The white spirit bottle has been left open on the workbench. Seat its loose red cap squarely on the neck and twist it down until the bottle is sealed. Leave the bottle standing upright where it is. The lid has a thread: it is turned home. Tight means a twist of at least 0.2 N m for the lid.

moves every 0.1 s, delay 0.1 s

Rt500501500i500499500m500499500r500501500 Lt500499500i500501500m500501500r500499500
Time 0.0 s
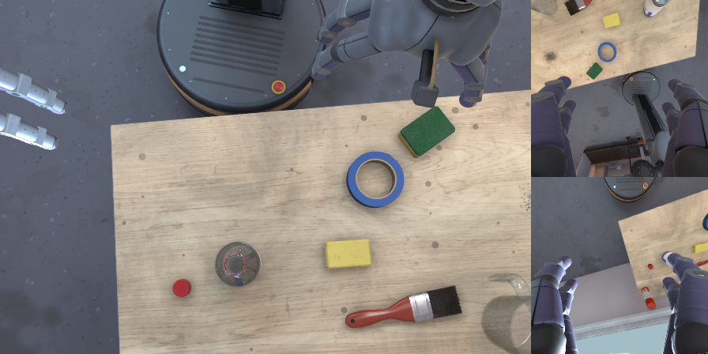C581 R416645296500600500598500481151t522413676i522587676m478587676r478413676e374600392 L538643309500600500402500519151t522588676i522412676m478412676r478588676e595602395

R502505497499498499500t500509500i500491500m500491500r500509500 L497504499498501501500t500491500i500509500m500509500r500491500
R505513492497496498500t500512500i500488500m500488500r500512500 L493511496494501503500t500488500i500512500m500512500r500488500
R510526484495492496500t500511500i500489500m500489500r500511500 L487522491488502506500t500489500i500511500m500511500r500489500
R515539477493488494500t500508499i500490499m500490499r500510499 L481533486482504508500t500492500i500511500m500511500r500489500
R519548472490486493500t500505500i500489500m500489500r500511500 L478540482479504509500t500495500i500511500m500511500r500489500
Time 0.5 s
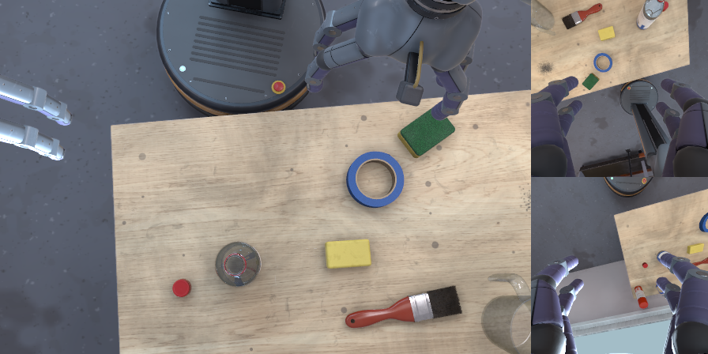C581 R418651292504600496599496488132t522424676i522576676m478576676r478424676e372603390 L535648306495599490402498521133t522576676i522424676m478424676r478576676e599606396

R519551470488485493500t500505500i500489500m500489500r500511500 L476543481477504510500t500495500i500511500m500511500r500489500
R519550470488485493500t500506500i500488500m500488500r500512500 L475544481476505510500t500494500i500510500m500510500r500490500
R520550471488485493500t500508500i500489500m500489500r500511500e492525488 L475543482476505510500t500493500i500504500m500504500r500496500
R518545473488487494500t500508500i500489500m500489500r500511500 L477539484478504509500t500492500i500504500m500504500r500496500
R515537478489489496500t500508500i500488500m500488500r500512500 L480532486481503507500t500502500e512548500
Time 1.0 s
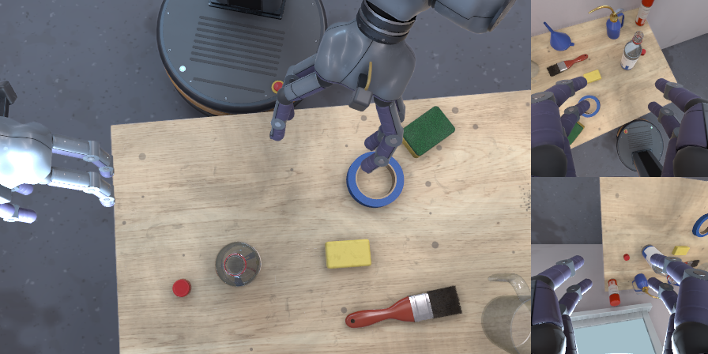C581 R431681274521595479596483521103t522435676i522558676m478558676r478442676e367617383 L520673294475582448406492533108t522565676i522438676m478438676r478562676e613631399

R513532481490491496500t500509500i500488500m500488500r500512500 L483528487484503506500t500497500i500512500m500512500r500488500e506524505
R512531482491491497500t500509500i500488500m500488500r500512500 L483527487484502505500t500497500i500501500m500501500r500499500e503505506
R512533481490491497500t500509500i500488500m500488500r500512500 L483528486484502505500t500496500i500502500m500502500r500498500e500500501
R513533479490491497500t500509500i500488500m500488500r500512500 L484530485484502505500t500497500i500495500m500495500r500505500e500506496
R514534479490491497500t500511500i500495500m500495500r500505500 L485531485483502505500e501519493
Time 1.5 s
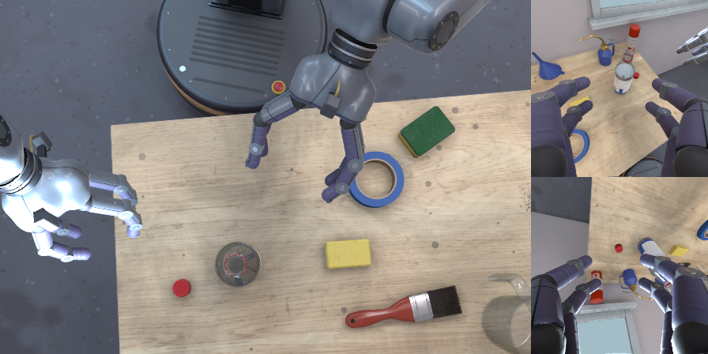C581 R439700263532589467590483541073t522449676i522541676m478541676r478459676e366629377 L510688285465559428408494539099t522561676i522443676m478443676r478557676e616644399

R514533480489492498500t500512500i500495500m500495500r500505500 L487530485484502505500i500498500m500498500
R514532482490492498500t500512500 L488528486485501505500
R514530483490492498500t500502500i500493499m500493499r500507499 L487526487485501505500
R511528484490494498500t500502500i500499500m500499500r500501500 L489522488488501504500e495551497
R510524485491495499500t500504499i500496499m500496499r500504499 L493518490491500502500
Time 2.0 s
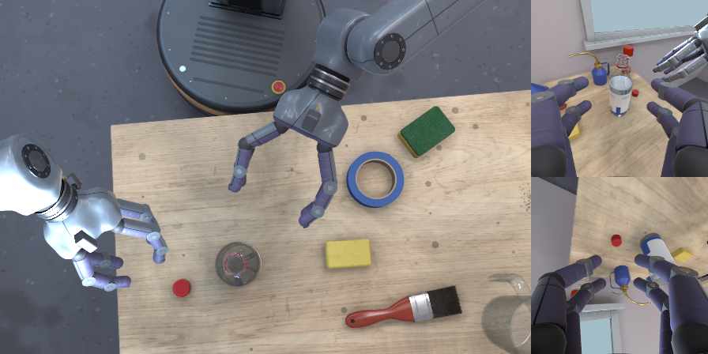C581 R447717252541581458581489558051t522462676i522533676m478533676r478467676e368643371 L502703277458533416410497544100t522560676i522441676m478441676r478560676e616663395

R510522486492495499500t500511498i500490497m500490497r500510497 L494516491492499502500
R511521487493495499500t500501500i500501500m500501500r500499500 L493514492493500502500e488553508
R512525485492495499500t500499501i500504501m500504501r500496501 L495514492495500501500e485555512
R516531482491494499500t500497501 L497513491e485542509
R515530483492495500500 L497509493e489525504
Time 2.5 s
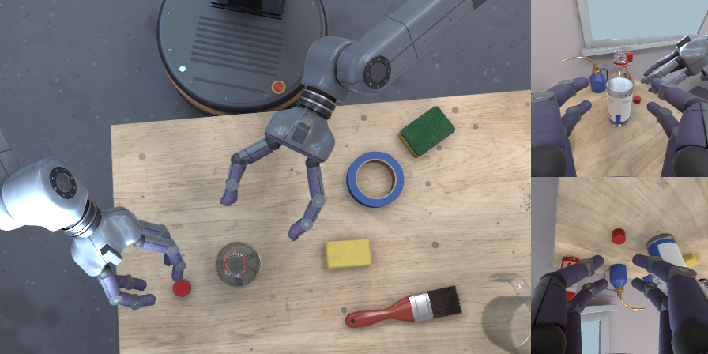C581 R454731243547574451574497567047t522466676i522532676m478532676r478468676e372657367 L499710272457521412410500544100t522560676i522441676m478441676r478560676e610690398

R510521487 Le495510501
R506510493
R502503499
hold
hold
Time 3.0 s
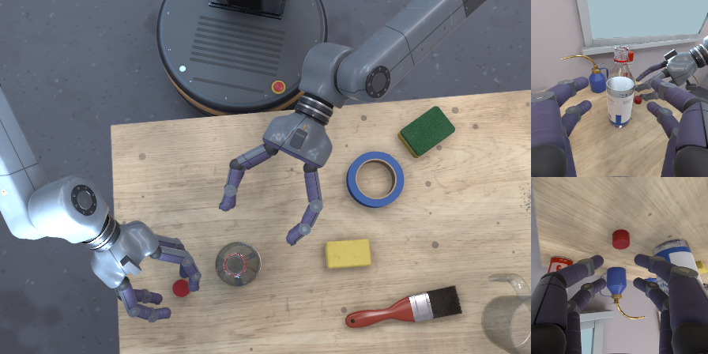C581 R458739238549571449572500569048t522466676i522533676m478533676r478467676e379667364 L498712270457521412410500544100t522560676i522441676m478441676r478560676e607697399

hold
R503504498
R505508497
R506513497
R505517496
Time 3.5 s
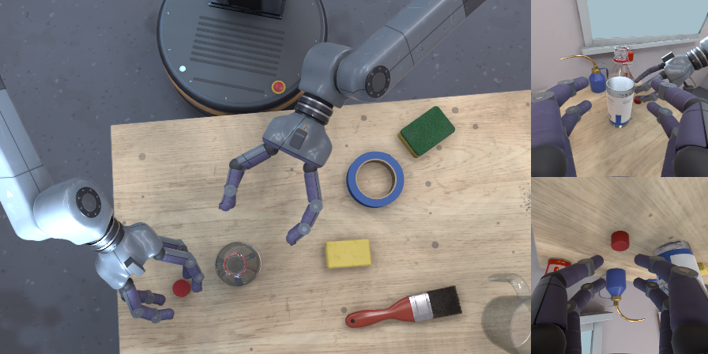C581 R459740238549571449572500569048t522466676i522533676m478533676r478467676e380668364 L498712270457521412410500544100t522560676i522441676m478441676r478560676e607697399

R504518497
R502516498
R501512499
R501508501
hold
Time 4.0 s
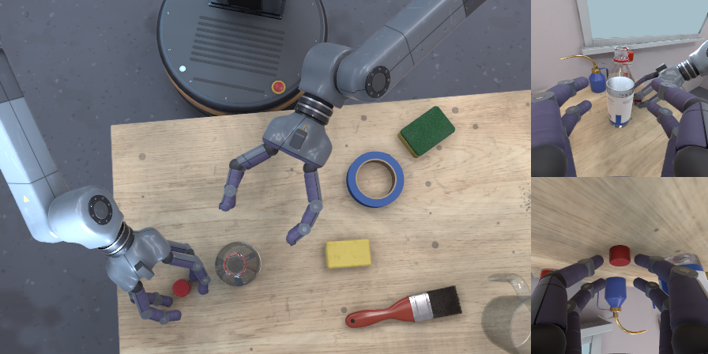C581 R461749236549571449572500569048t522466676i522533676m478533676r478467676e385674363 L498712270457521412410500544100t522560676i522441676m478441676r478560676e607697399

L500500500
R499500500
hold
Rt500504500i500496500m500496500r500504500
Rt500512500i500488500m500488500r500512500
R500500499t500512500i500488500m500488500r500512500
R500500499500499500500t500512500i500488500m500488500r500512500
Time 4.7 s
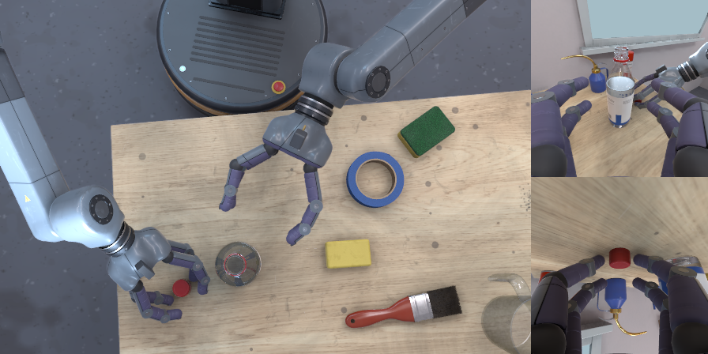C581 R461750236549571449572500569045t522468676i522532676m478532676r478468676e385675363 L498712270457521412410500544100t522560676i522441676m478441676r478560676e607697399

Rt500504499i500493498m500493498r500507498
R500500501500499500500t500515493i500476490m500480491r500520491
R500499501t500525487i500461480m500468482r500532482
R500490500500498500500t500529486i500459478m500468482r500532482
R500478500500495500500t500531486i500457478m500476487r500524487
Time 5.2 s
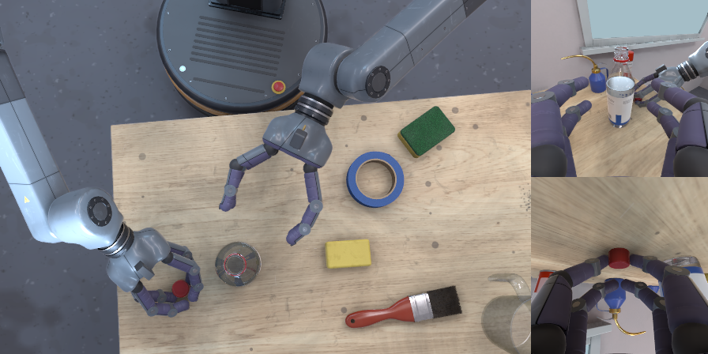C581 R461750236550571450571500570028t522476676i522524676m478511671r478489671e385675363 L498712270457521412410500544100t522560676i522441676m478441676r478560676e607697399

R501462500501492500500
R503448501501491501500
R505441502501490501500
R507439503500488500500
R509440503500488500500
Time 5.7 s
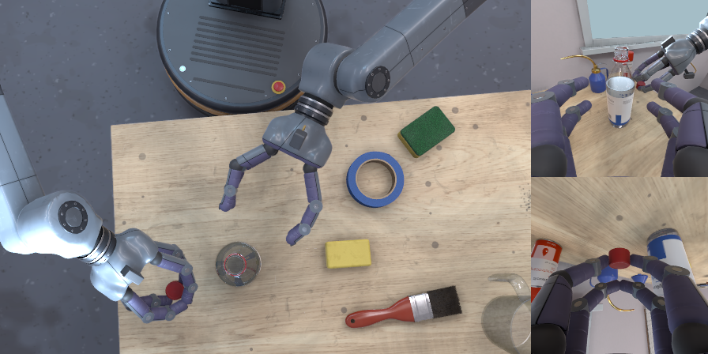C581 R462727237556572458560500580027t522477675i522523676m478507670r478494670e384666362 L498712270457521412410500544100t522560676i522441676m478441676r478560676e607697399

R511440504501488500500
R515441506501488500500
R521443509500489500500
R529450512500489499500
R535460515500489499500
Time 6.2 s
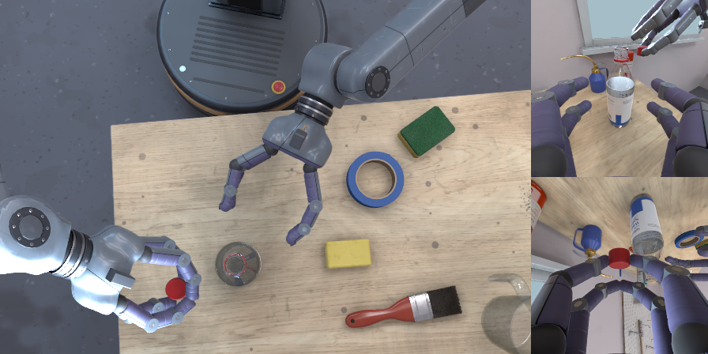C581 R469698240563572470543500590027t522477675i522523676m478506670r478494670e391654359 L498712270457521412410500544100t522560676i522441676m478441676r478560676e607697399

R538481516500490499500
R536497515500492499500
R525506511500495499500
R513507505499497499500e503500499
R506505503e501499499
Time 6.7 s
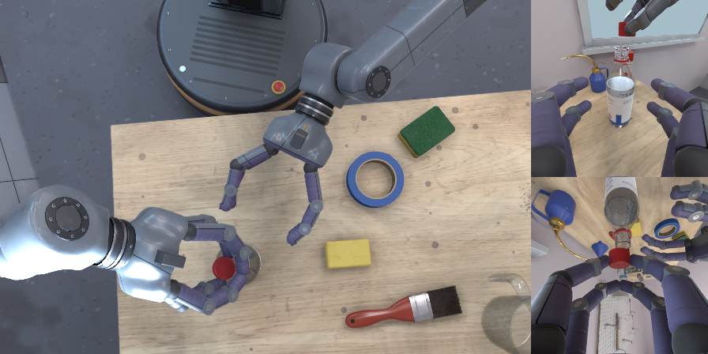C581 R489685249568571482525500597027t522477675i522523676m478507670r478494670e400651357 L499712270457521412410500544100t522560676i522441676m478441676r478560676e607697399

R503502502500499500500
hold
hold
R500500500
hold
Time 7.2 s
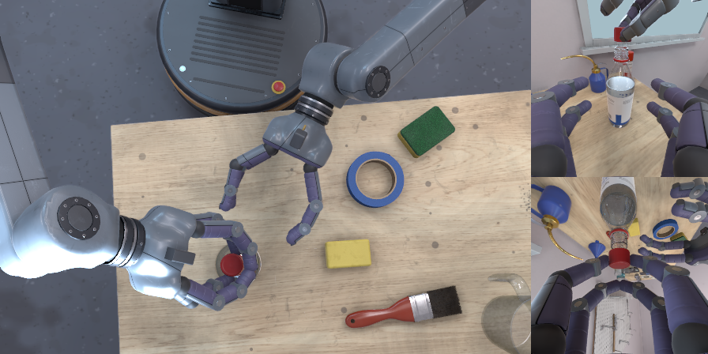C581 R491686250569571484523500597027t522477675i522523676m478507670r478494670e401651357 L498712270457521412410500544100t522560676i522441676m478441676r478560676e607697399

L499500500t500495500i500504500m500504500r500496500
R500502500 L499504498t500494500
R501504500 L498509495i500504500m500504500r500496500e493515501
R501504499 L495515492i500505500m500505500r500496500e487525501
R501504499 L493520488r500496500e482529500
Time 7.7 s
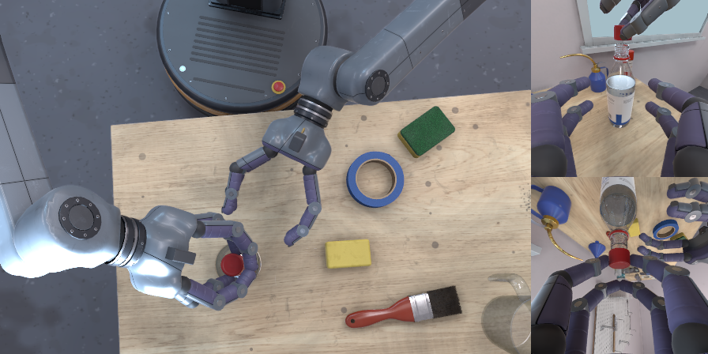C581 R491687250569571484523500597027t522477675i522523676m478507670r478494670e401651357 L498713269457521412410500544092t522555676i522444676m478444676r478557676e606700399

R500503500 L492522485t500499500e478531500
R499503501 L491522484t500500499i500503500m500503500r500497500e475532500
R499503501 L489520483t500493499i500511499m500511499r500489499e473530498
R500503500 L489517482t500498500i500504500m500504500r500496500e473527496
R500503500 L491513482i500498500m500498500r500502500e476521494
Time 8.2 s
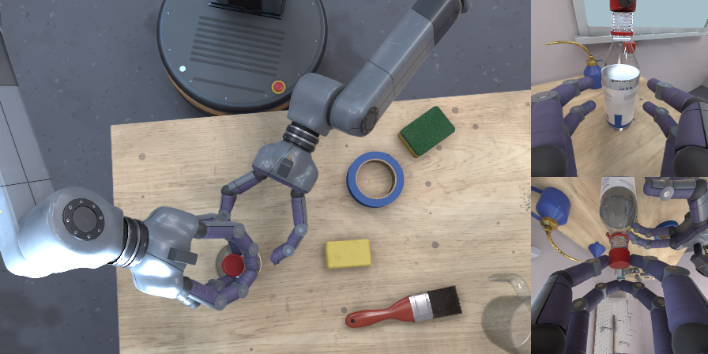C581 R491689250569571483523500597027t522477675i522523676m478507670r478494670e401652357 L493726260457521412410500544083t522552676i522450676m478450676r478550676e593716398

R500503500 L492509484t500502500e479516493
R500502500 L494506488r500504500e485510495
R500502501 L496503493t500501500
L498500497
Li500499500m500499500
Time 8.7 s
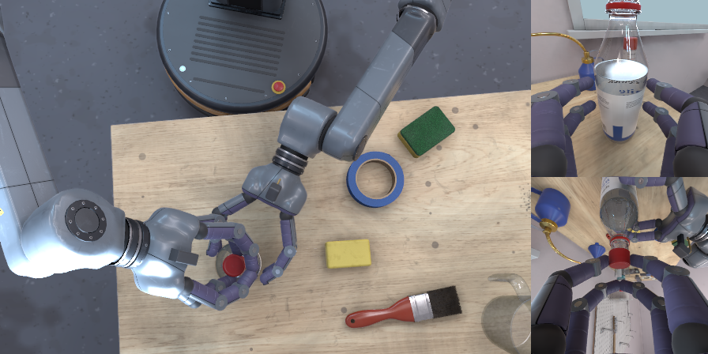C581 R491691250569571484523500597027t522477675i522523676m478507670r478494670e401653357 L489731253457521412410500544084t522552676i522449676m478449676r478552676e583724395

hold
hold
R500502500 L500500500t500491500i500509500m500509500r500492500
R500504500 Lt500488500i500512500m500512500r500488500
R500505500 Lt500488500i500512500m500512500r500488500
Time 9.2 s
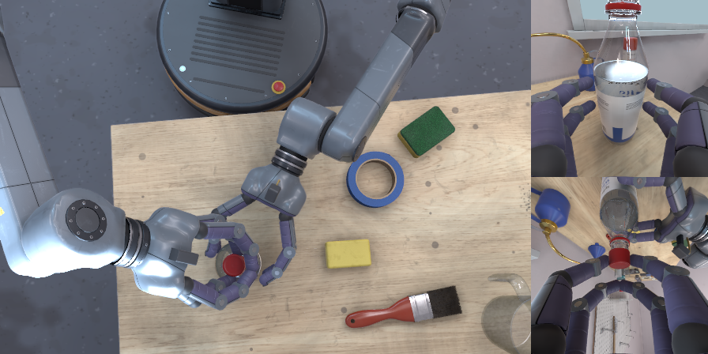C581 R491691250569571484523500597027t522477675i522523676m478507670r478494670e401653357 L489731252457521412410500544082t522551676i522449676m478449676r478551676e583724394

R500505500 Lt500501500m500512500r500501500
R500504500 Lt500497499i500506499m500505499r500495499
R500503500 Lt500489498i500515497m500514497r500485497
R500501500500504500500 Lt500481497i500522495m500521495r500473495
R500501500500510500500 Lt500480496i500524494m500523494r500472494
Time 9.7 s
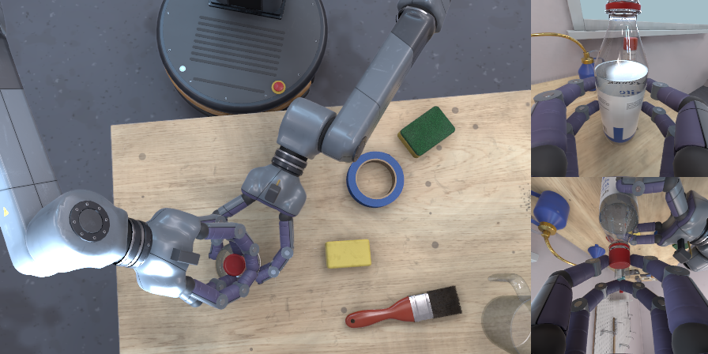C581 R491693250569571484523500597027t522478675i522523676m478506670r478494670e400654357 L489731252457521412410500544070t522545676i522457676m478458676r478547676e583724394

R499501500500516500500 Li500524495
R499501500500522500500 Lt500484497i500524495m500523495
R499501500500525500500 Lt500485497r500477495
R500501500500526500500
R500502500500526500500e500459508
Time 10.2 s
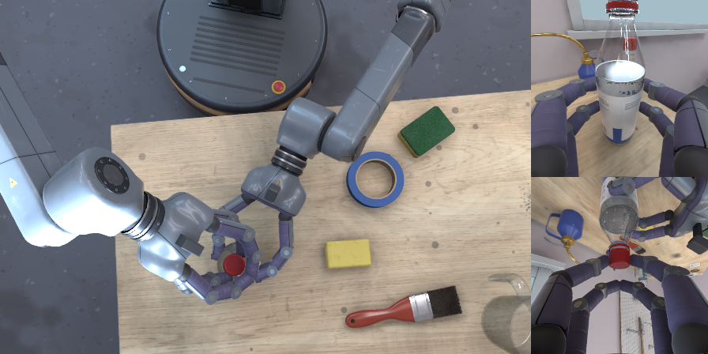C581 R491693249560571462554500584027t522478675i522523676m478506670r478494670e389646360 L489731252457521412410500544061t522540675i522460675m478461675r478541675e583724394

R500502500500525500500
R500502500500525501500
R500502500500525501500
R500502500501526500500
R500502499501527500500e547466508
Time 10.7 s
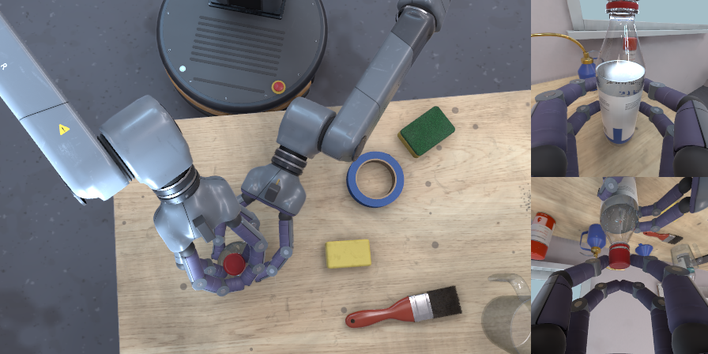C581 R490694248538570440585500553027t522478675i522523676m478506670r478494670e397622365 L489731253457521412410500544061t522540675i522460675m478461675r478541675e583724394

R500502499501527501500e545480505
R500502499500527501500e540493501
R499502500500527501500e535503497
R500502500500527501500e532512494
R500501500500526501500e529518492
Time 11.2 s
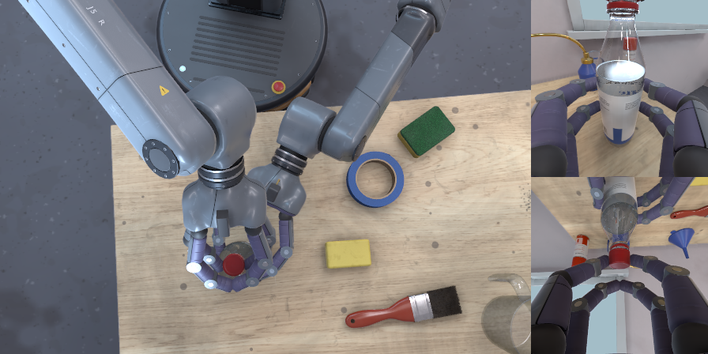C581 R488694248501571429600499500027t522478675i522523676m478506670r478494670e418613367 L489730253457521412410500544061t522540675i522460675m478461675r478541675e583724394

R501501500501523500500e526522491
R501502500500518500500e520519494
R500502501500512500500
R500502502501506500500
hold
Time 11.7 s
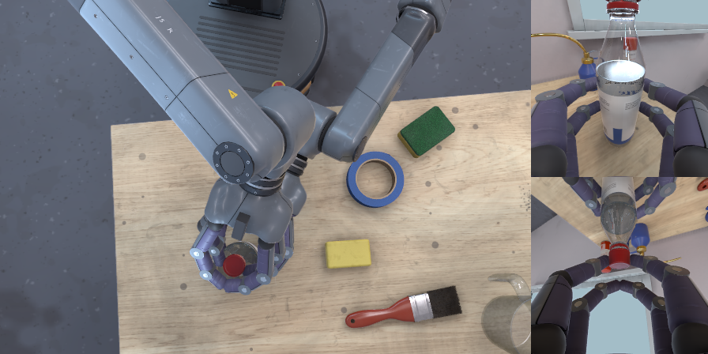C581 R487694248475571434593499464027t522478675i522523676m478506670r478494670e430622364 L489730252457521412410500544061t522540675i522460675m478461675r478541675e583724394

R500501500500501500500
hold
Rt500525489i500462482m500480489r500520489
Rt500511496i500483494m500491496r500509496e497504498
R500500500500499500500t500499500i500500501m500501500r500499500
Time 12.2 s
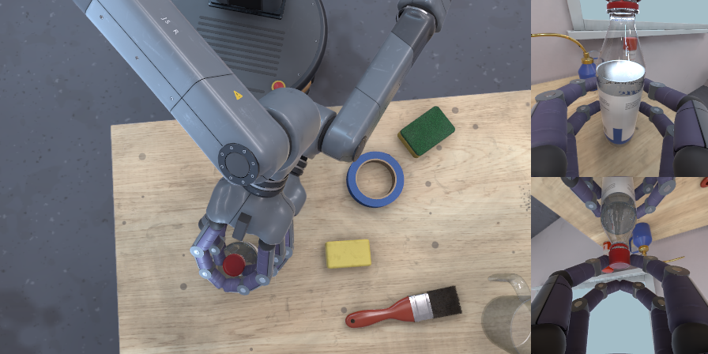C581 R487694248473571434592499462027t522478675i522523676m478507670r478493670e431622364 L489730252457521412410500544061t522540675i522460675m478461675r478541675e583724394

Rt500498500i500502500m500502500r500498500e494504497
R500500500501498500500t500497500i500503500m500503500r500497500
R500500500501494500500t500497500i500503499m500503500r500497500
R500500500500489500500t500493500i500506500m500514503r500486503 L500500500
R500500501500481500500t500495500i500505500m500516504r500484504
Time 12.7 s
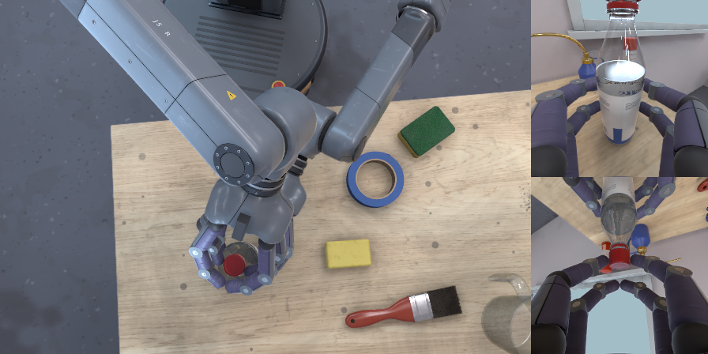C581 R487694248475571434594500465033t522474675i522527676m478509670r478491670e427623362 L489731252457521412410500544061t522540675i522460675m478461675r478541675e583724394

R499499500500473500500t500498500i500502500m500516504r500484504
R499499500500468500500m500510503r500490503
R500500500500466499500m500506502r500494502
R500500500500468499500
R500500500500472499500m500502501r500498501
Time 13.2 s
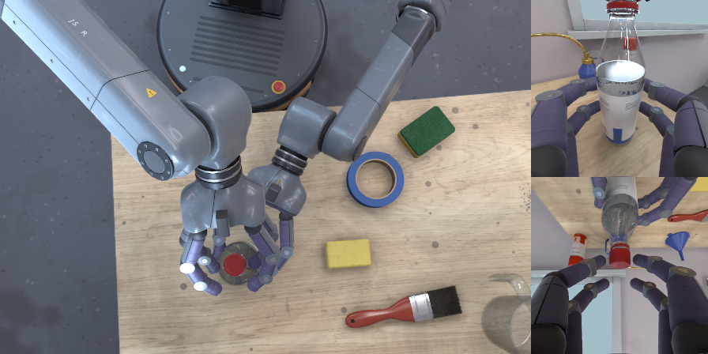C581 R489694248512571430599500517042t522470675i522531676m478528675r478472675e404623363 L489731253457521412410500544061t522540675i522460675m478461675r478541675e583724394

R501500500500474499500
R501500500500474500500e473545496
R500500499500474500500e480555495
R498501499500474499500e491555494
R498501499500473499500e501551495
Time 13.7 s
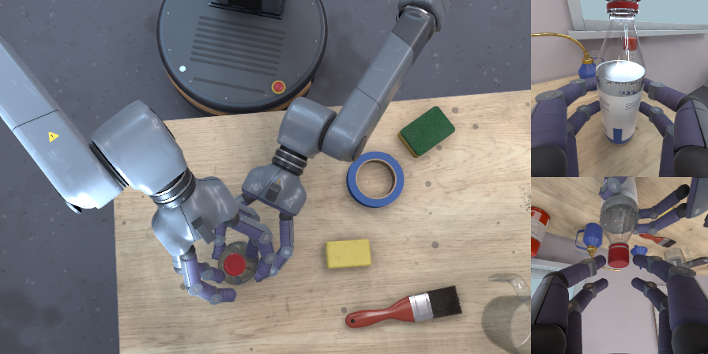C581 R490693249544571445577501563042t522470675i522531676m478530676r478470676e388644361 L489731253457521412410500544061t522540675i522460675m478461675r478541675e583724394

R500500499500472499500e515544493
R501501500500472499500
R501502501499472500500
R501500501499478500500
R501499501500485500500
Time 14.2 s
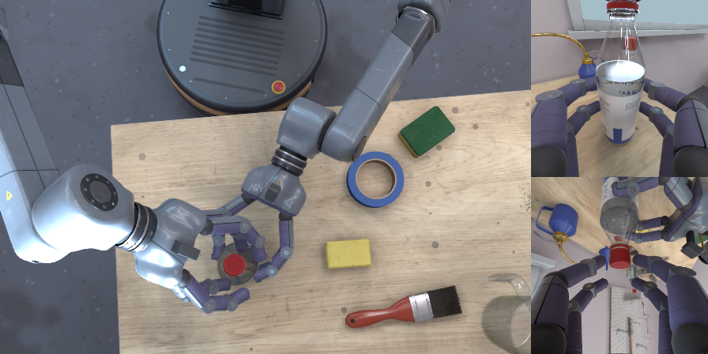C581 R490693249566571476534500594042t522470675i522531676m478530676r478470676e397663357 L489731252457521412410500544061t522540675i522460675m478461675r478541675e583724394

R501499500500492500500
R501499500
hold
R499500500
hold
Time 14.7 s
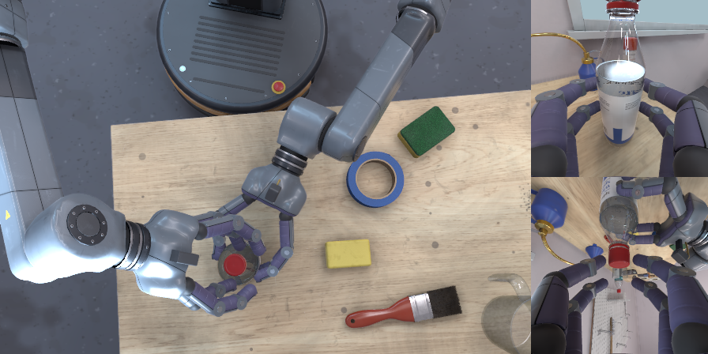C581 R491693250569571486520500598042t522470675i522531676m478530676r478470676e404663356 L489731252457521412410500544061t522540675i522460675m478461675r478541675e583724394

hold
Rt500506500i500493500m500493500r500507500
R500500500499501500500t500511500i500488500m500487500r500512500
Rt500511501i500488500m500487500r500513500
R499500500500501500500t500501500i500497499m500496499r500504499
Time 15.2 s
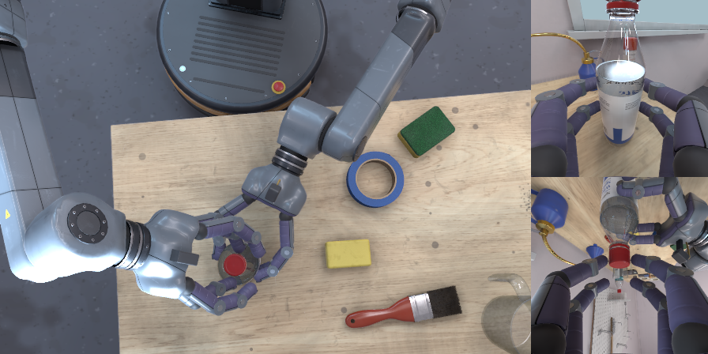C581 R491693250569571485521500598032t522475676i522526676m478525676r478475676e403663356 L489731252457521412410500544061t522540675i522460675m478461675r478541675e583724394

Rt500511495i500481492m500485493r500515493
R500501500500502500500t500522489i500465483m500472485r500528485
R500501500500506500500t500529486i500459478m500466480r500534480
R500500500500510500500i500460479m500477486r500523486
R499500500500516500500t500531486i500457478m500475486r500525486
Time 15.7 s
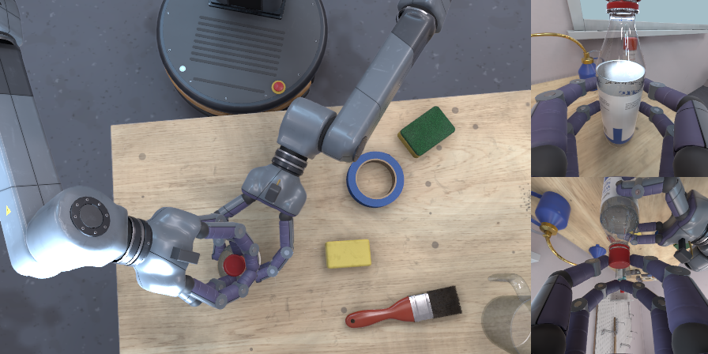C581 R491693250568571481526500597027t522477675i522523675m478507670r478493670e400663357 L489731252457521412410500544061t522540675i522460675m478461675r478541675e583724394

R499500500500522500500
R499500500500525500500
R499500500500526500500
R499500500500526500500
R500500500500526500500e497475502
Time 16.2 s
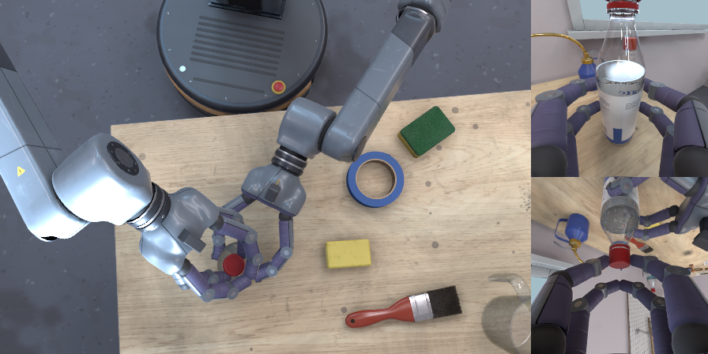C581 R490694249557571458559500581027t522478675i522524675m478506670r478493670e388658360 L489731252457521412410500544061t522540675i522460675m478461675r478541675e583724394

R500500501501526500500
R500500501501527500500
R500500500501527500500
R500500500501527500500
R500500500500527500500
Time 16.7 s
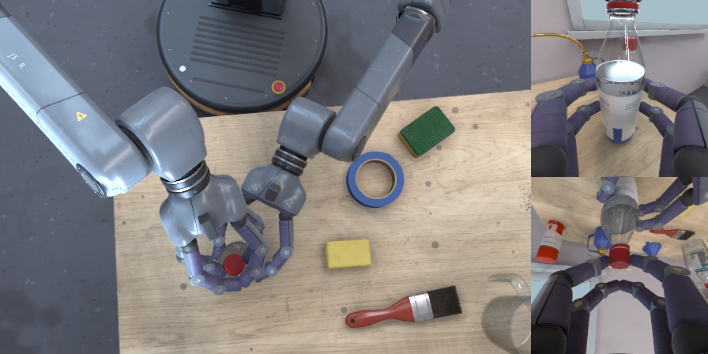C581 R489694248530571436591500542027t521478675i522524675m478506670r478493670e391643360 L489731253457521412410500544061t522540675i522460675m478461675r478541675e583725394

R499500500500527500500
R499500500500527500500
R500500501500527500500
R500500501500525500500
R500500501500521500500
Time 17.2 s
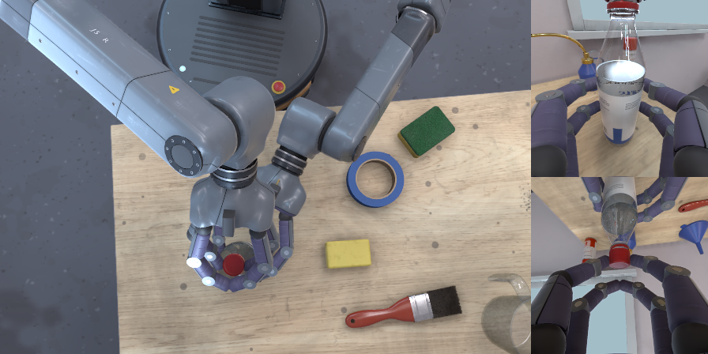C581 R487694248491571430599499487027t521478675i522524675m478506670r478493670e409635358 L489731252457521412410501544061t522540675i522460675m478461675r478541675e583725394

R500500501500516500500
R500500500500510500500
R499500500500505500500
hold
hold
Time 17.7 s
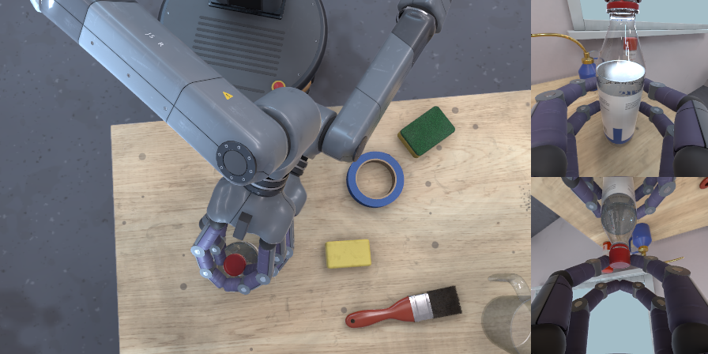C581 R487694248473571435592500462027t521478675i522524675m478506670r478493670e423636358 L489731252457521412410500544061t522540675i522460675m478461675r478541675e583725394

R500500500500499500500t501523490i499466485m500481490r500519490
Rt500508497i500488496m500493497r500507497
R500500500500499500500t500499500i500501500m500501500r500499500
R500500500500498500500t500498500i500502500m500502500r500498500
R500500501500494500500t500497500i500502500m500503500r500497500
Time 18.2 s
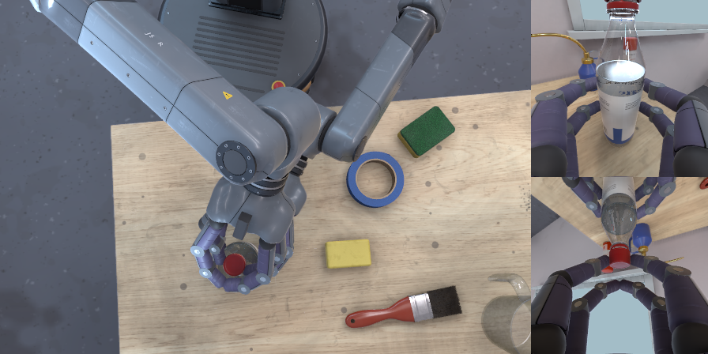C581 R487694248474571434593500463029t522477675i522525676m478507671r478492671e422636358 L489731252457521412410500544061t522540675i522460675m478461675r478541675e583725394

R500500500500488500500t500496500i500503500m500503500r500497500
R499500499500480500500t500492500i500506500m500515503r500485503
R498500500500473500500t500495500i500505500m500517504r500483504
R498500500500470499500i500501500m500516504r500484504
R500500500500469499500i500499500m500510503r500490503
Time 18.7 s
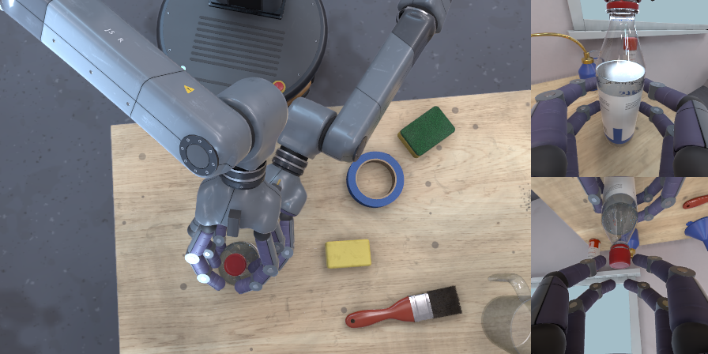C581 R488694248490570430599500486041t522470675i522530676m478516672r478484672e408636358 L489731252457521412410500544061t522540675i522460675m478461675r478541675e583725394

R501500500500469500500
R501500500501469500500m500503501r500497501
R500500499501471499500
R499500498500473499500
R499500499499474499500m500501500
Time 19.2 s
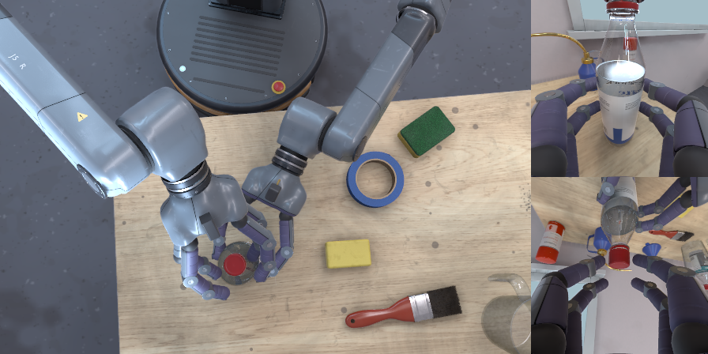C581 R490694248533571438588500547042t522469675i522531676m478530676r478470676e389647360 L489731253457521412410500544061t522540675i522460675m478461675r478541675e583725394

R500500500499474499500
R501501500500474500500
R501501499500474500500
R501500499500475500500
R501500500499480499500
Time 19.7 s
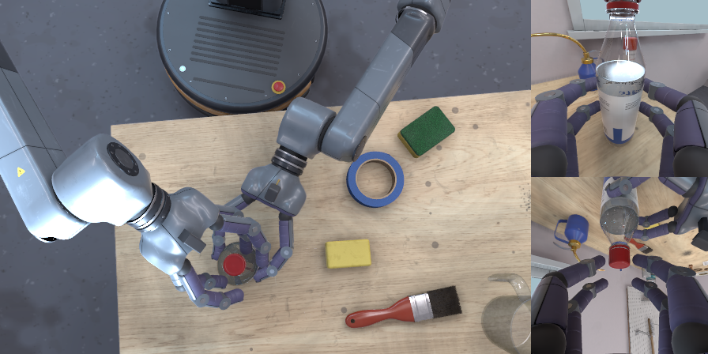C581 R490694249559571462555500584042t522469675i522530676m478530676r478470676e390661359 L489731252457521412410500544061t522540675i522460675m478461675r478541675e583725394

R501500501499486499500
R500500501500493500500
R500500501500498500500
hold
R499500500
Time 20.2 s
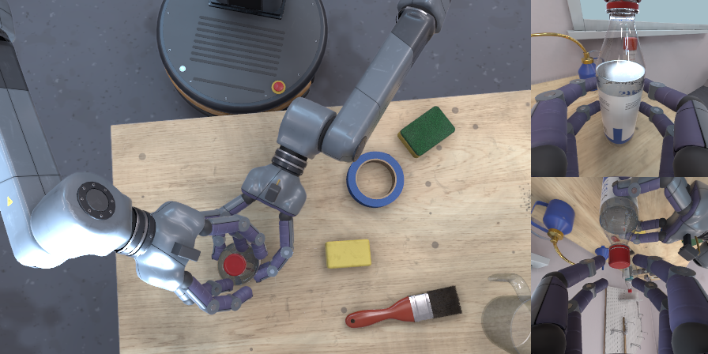C581 R491694250567570476534500594042t522469675i522530676m478530676r478470676e397664357 L489731252457521412410500544061t522540675i522460675m478461675r478541675e583725394

hold
hold
Rt500505501i500493500m500493500r500506500
R500500500500501500500t500511501i500488500m500488500r500512500
Rt500511500i500488500m500488500r500512500
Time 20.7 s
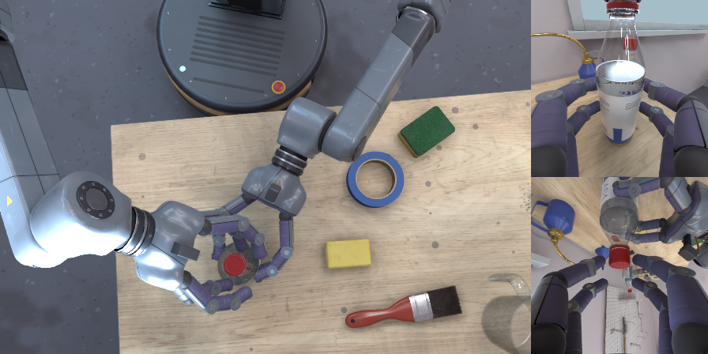C581 R491694250567570476534500594040t522470676i522530676m478530676r478471676e397664358 L489731252457521412410500544061t522540675i522460675m478461675r478541675e583725394

R500500500500501500500t501502500i500499500m500499500r500501500
Rt501509495i500483493m500488494r500512494
R500501499500502501500t500521490i500467484m500474486r500526486
R500500499500506500500t500529486i500458478m500464480r500536480
R499500500500510500500i500460479m500474486r500525486
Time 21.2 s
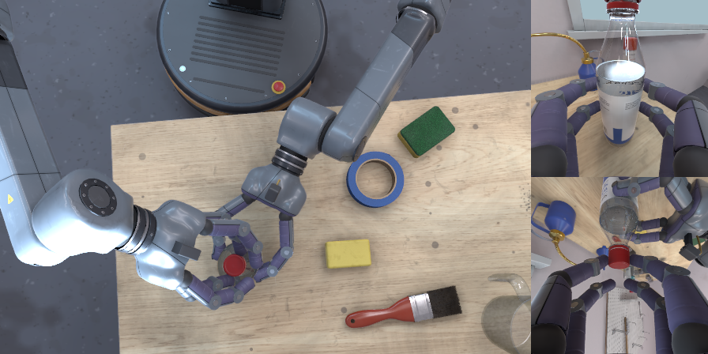C581 R491694249566571474536500593029t522476675i522523676m478511671r478489671e396664358 L489731252457521412410500544061t522540675i522460675m478461675r478541675e583725394

R498499500500517500500t500531486i500458478m500477488r500523488
R499499500500523500500i500458479m500477488
R500500501500525500500
R500500501500526500500
R499499500500526500500
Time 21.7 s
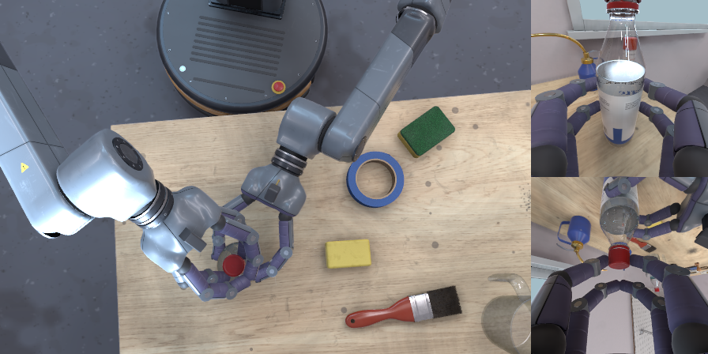C581 R490694249555571456562500578027t522477675i522523675m478506669r478493669e387658360 L489730252457521412410500544061t522540675i522460675m478461675r478541675e583724394

R499499500500526500500e507464500
R500500500500527500500
R500500501501528500500
R500500501501528501500
R500500500501528501500
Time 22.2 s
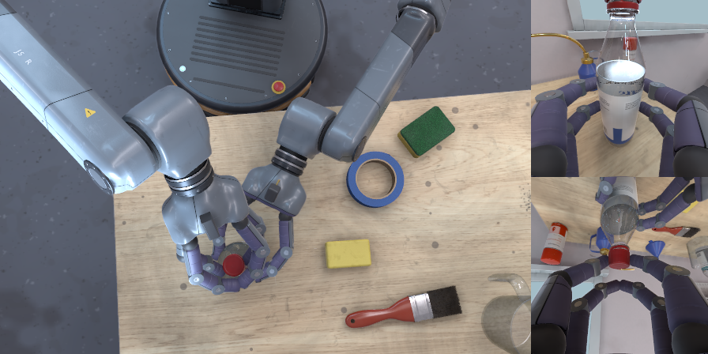C581 R489694248524570433594499533027t522477675i522523675m478506670r478493670e392641360 L489731252457521412410500544061t522540675i522460675m478461675r478541675e583724394

R499500500500528500500
R499500501500528500500
R499499501500527500500
R500499501500525500500 L500500500500499501500
R500500501500519500500
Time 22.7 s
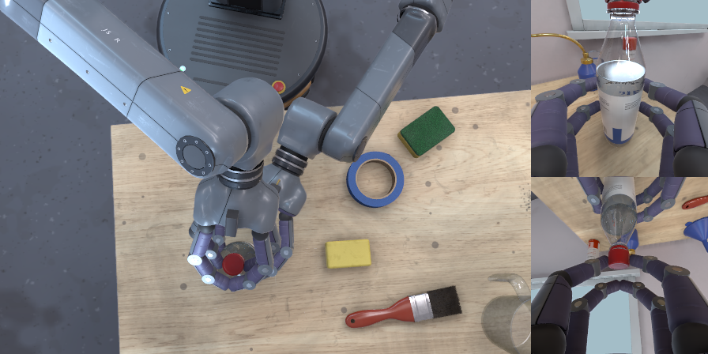C581 R487694248488570430598500482027t521476675i522522675m478506670r478493670e412635358 L489730253456521413411501545061t522540675i522460675m478461675r478541675e584723394

R500500501500513500500
R498499501500507500500
Ri500461481
R499499500500502500500
hold
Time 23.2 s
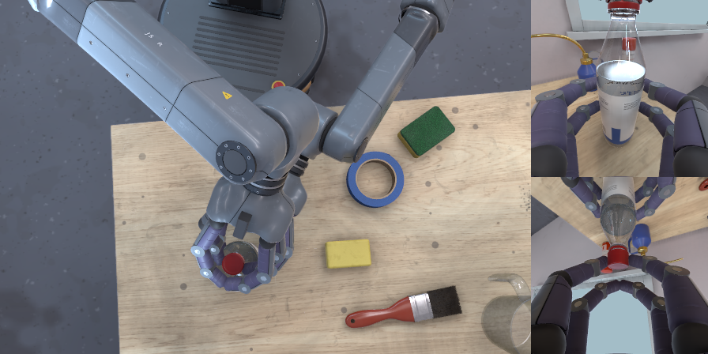C581 R487694248474571434593500463027t520476676i522521674m478506670r478493670e422635358 L489731253456521413411501545061t522540675i522460676m478461676r478540675e584723394

hold
R500499501500501500500t502528488i500466485m500480489r500520489 Lt500488497i500519495m500519495r500482497
Rt501512496i500485495m500491496r500509496 Lt500495499i500508498m500508498r500492499
R499499500500501500500t500499500i500500501m500501500r500499500 Lt500501500i500499500m500499500r500501500
R499498501500500500500t500498500i500502500m500502500r500498500 Lt500502500i500498500m500498500r500502500
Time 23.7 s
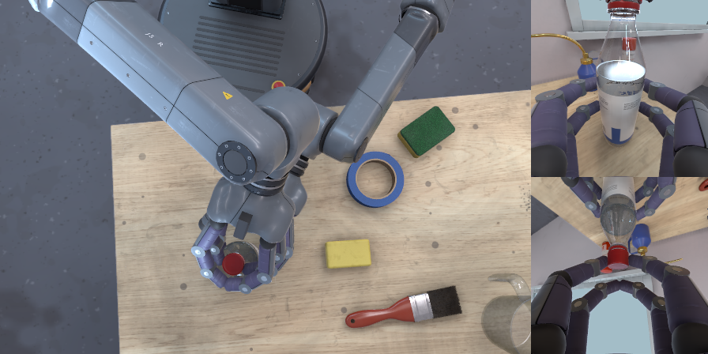C581 R487694248474571434593500464027t521475676i522521674m478507670r478493670e422635358 L489731253456521413411501545062t522540675i522460676m478460676r478541675e584723394

R499490504500497500500t500498499i500503500m500503500r500497500 Lt500503500i500497500m500498500r500503500
R498480509500495500500t500497499i500503499m500503500r500497500 L500500501t500503500i500497500m500497500r500503500
R494472519501492500500t501490499i500511500m500518503r500483503 L502499506t500510500i500489500m500489500r500510500e496507510
R490469528501489500500t501483500i500520501m500529505r500472505 L506498513t500519501i500481500m500479500r500519501e498509518
R486471532500489500500m500529505r500471505 L510497523t500521500i500474499m500475499r500522501
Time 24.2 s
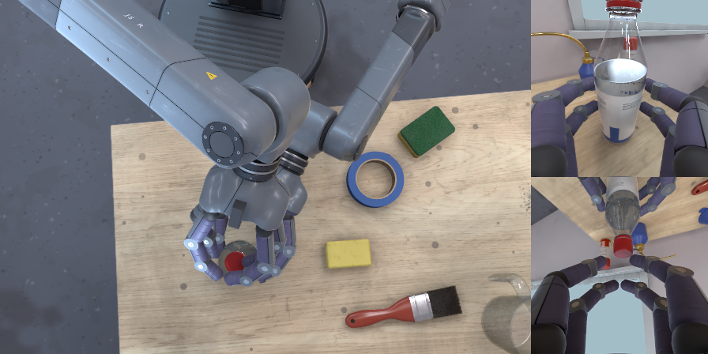C581 R487688251478570432595500470035t521471676i522526674m478511670r478489670e414630359 L490731253457521412410500544070t522545675i522455676m478456676r478545675e583725396

R486477532500489500500i500511501m500521503r500479503 L513495530i500483500m500484500r500515501e509502532
R490485525500492500500r500489501 L515493532t500506500i500493500m500494500r500507500e507502536
R494492516501495500500m500505500r500495500 L516493531
R498498508r500497500 L515492527
L512491522
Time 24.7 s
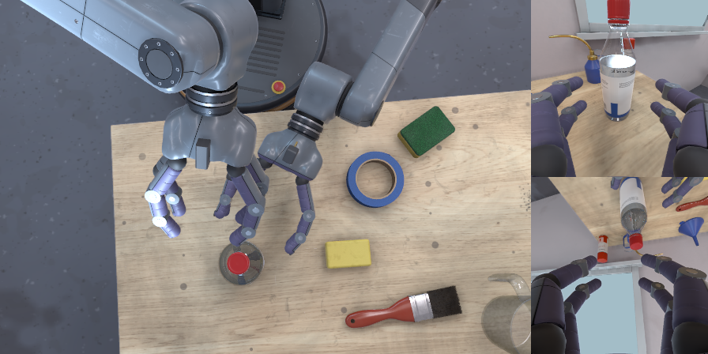C581 R480676266491570429599500488070t522455676i522544676m478543676r478458676e394623366 L496728267457521412410500544116t522567676i522432676m478432676r478566676e588725413

R500500500500500500500m500501500 L508492516
Rt501500500 L504494510
L501497505
hold
hold
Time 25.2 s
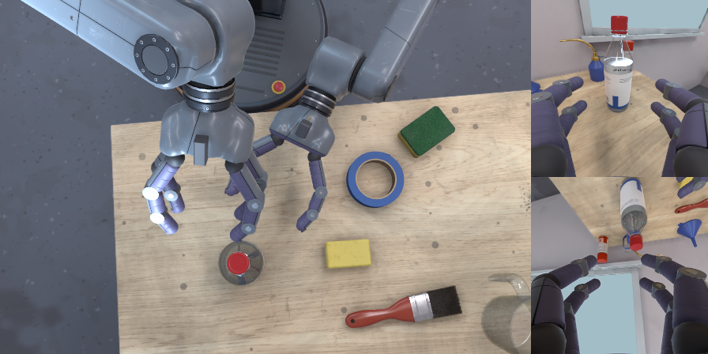C581 R480675267492570429599500489070t522455676i522544676m478544676r478456676e393623366 L501724277457521412410500544116t522567676i522432676m478433676r478567676e592722421

hold
hold
hold
hold
hold
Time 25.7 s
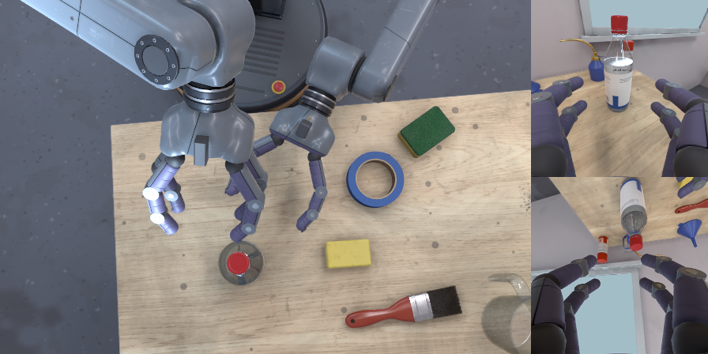C581 R480675267492570429599500489070t522455676i522544676m478544676r478456676e393623366 L501724277457521412410500544116t522567676i522432676m478433676r478567676e592722421

hold
hold
R500500500
hold
hold
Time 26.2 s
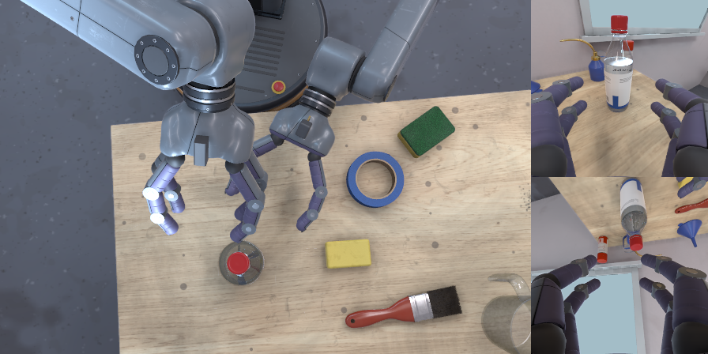C581 R480675267492570429599500489070t522455676i522544676m478544676r478456676e393623366 L501724277457521412410500544116t522567676i522432676m478433676r478567676e592722421

hold
hold
hold
hold
hold
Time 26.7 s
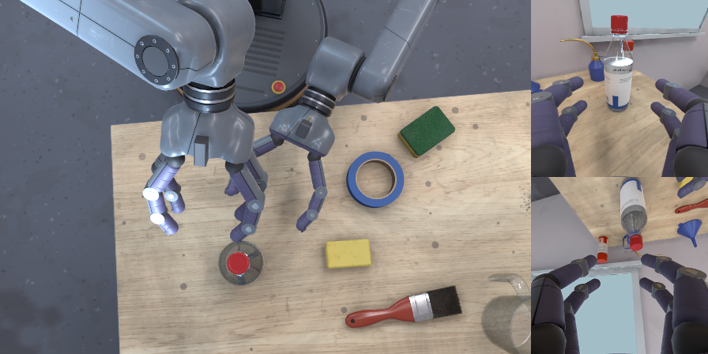C581 R480676267492570429599500489070t522455676i522544676m478544676r478456676e393623366 L501724277457521412410500544116t522567676i522432676m478433676r478567676e592722421

done
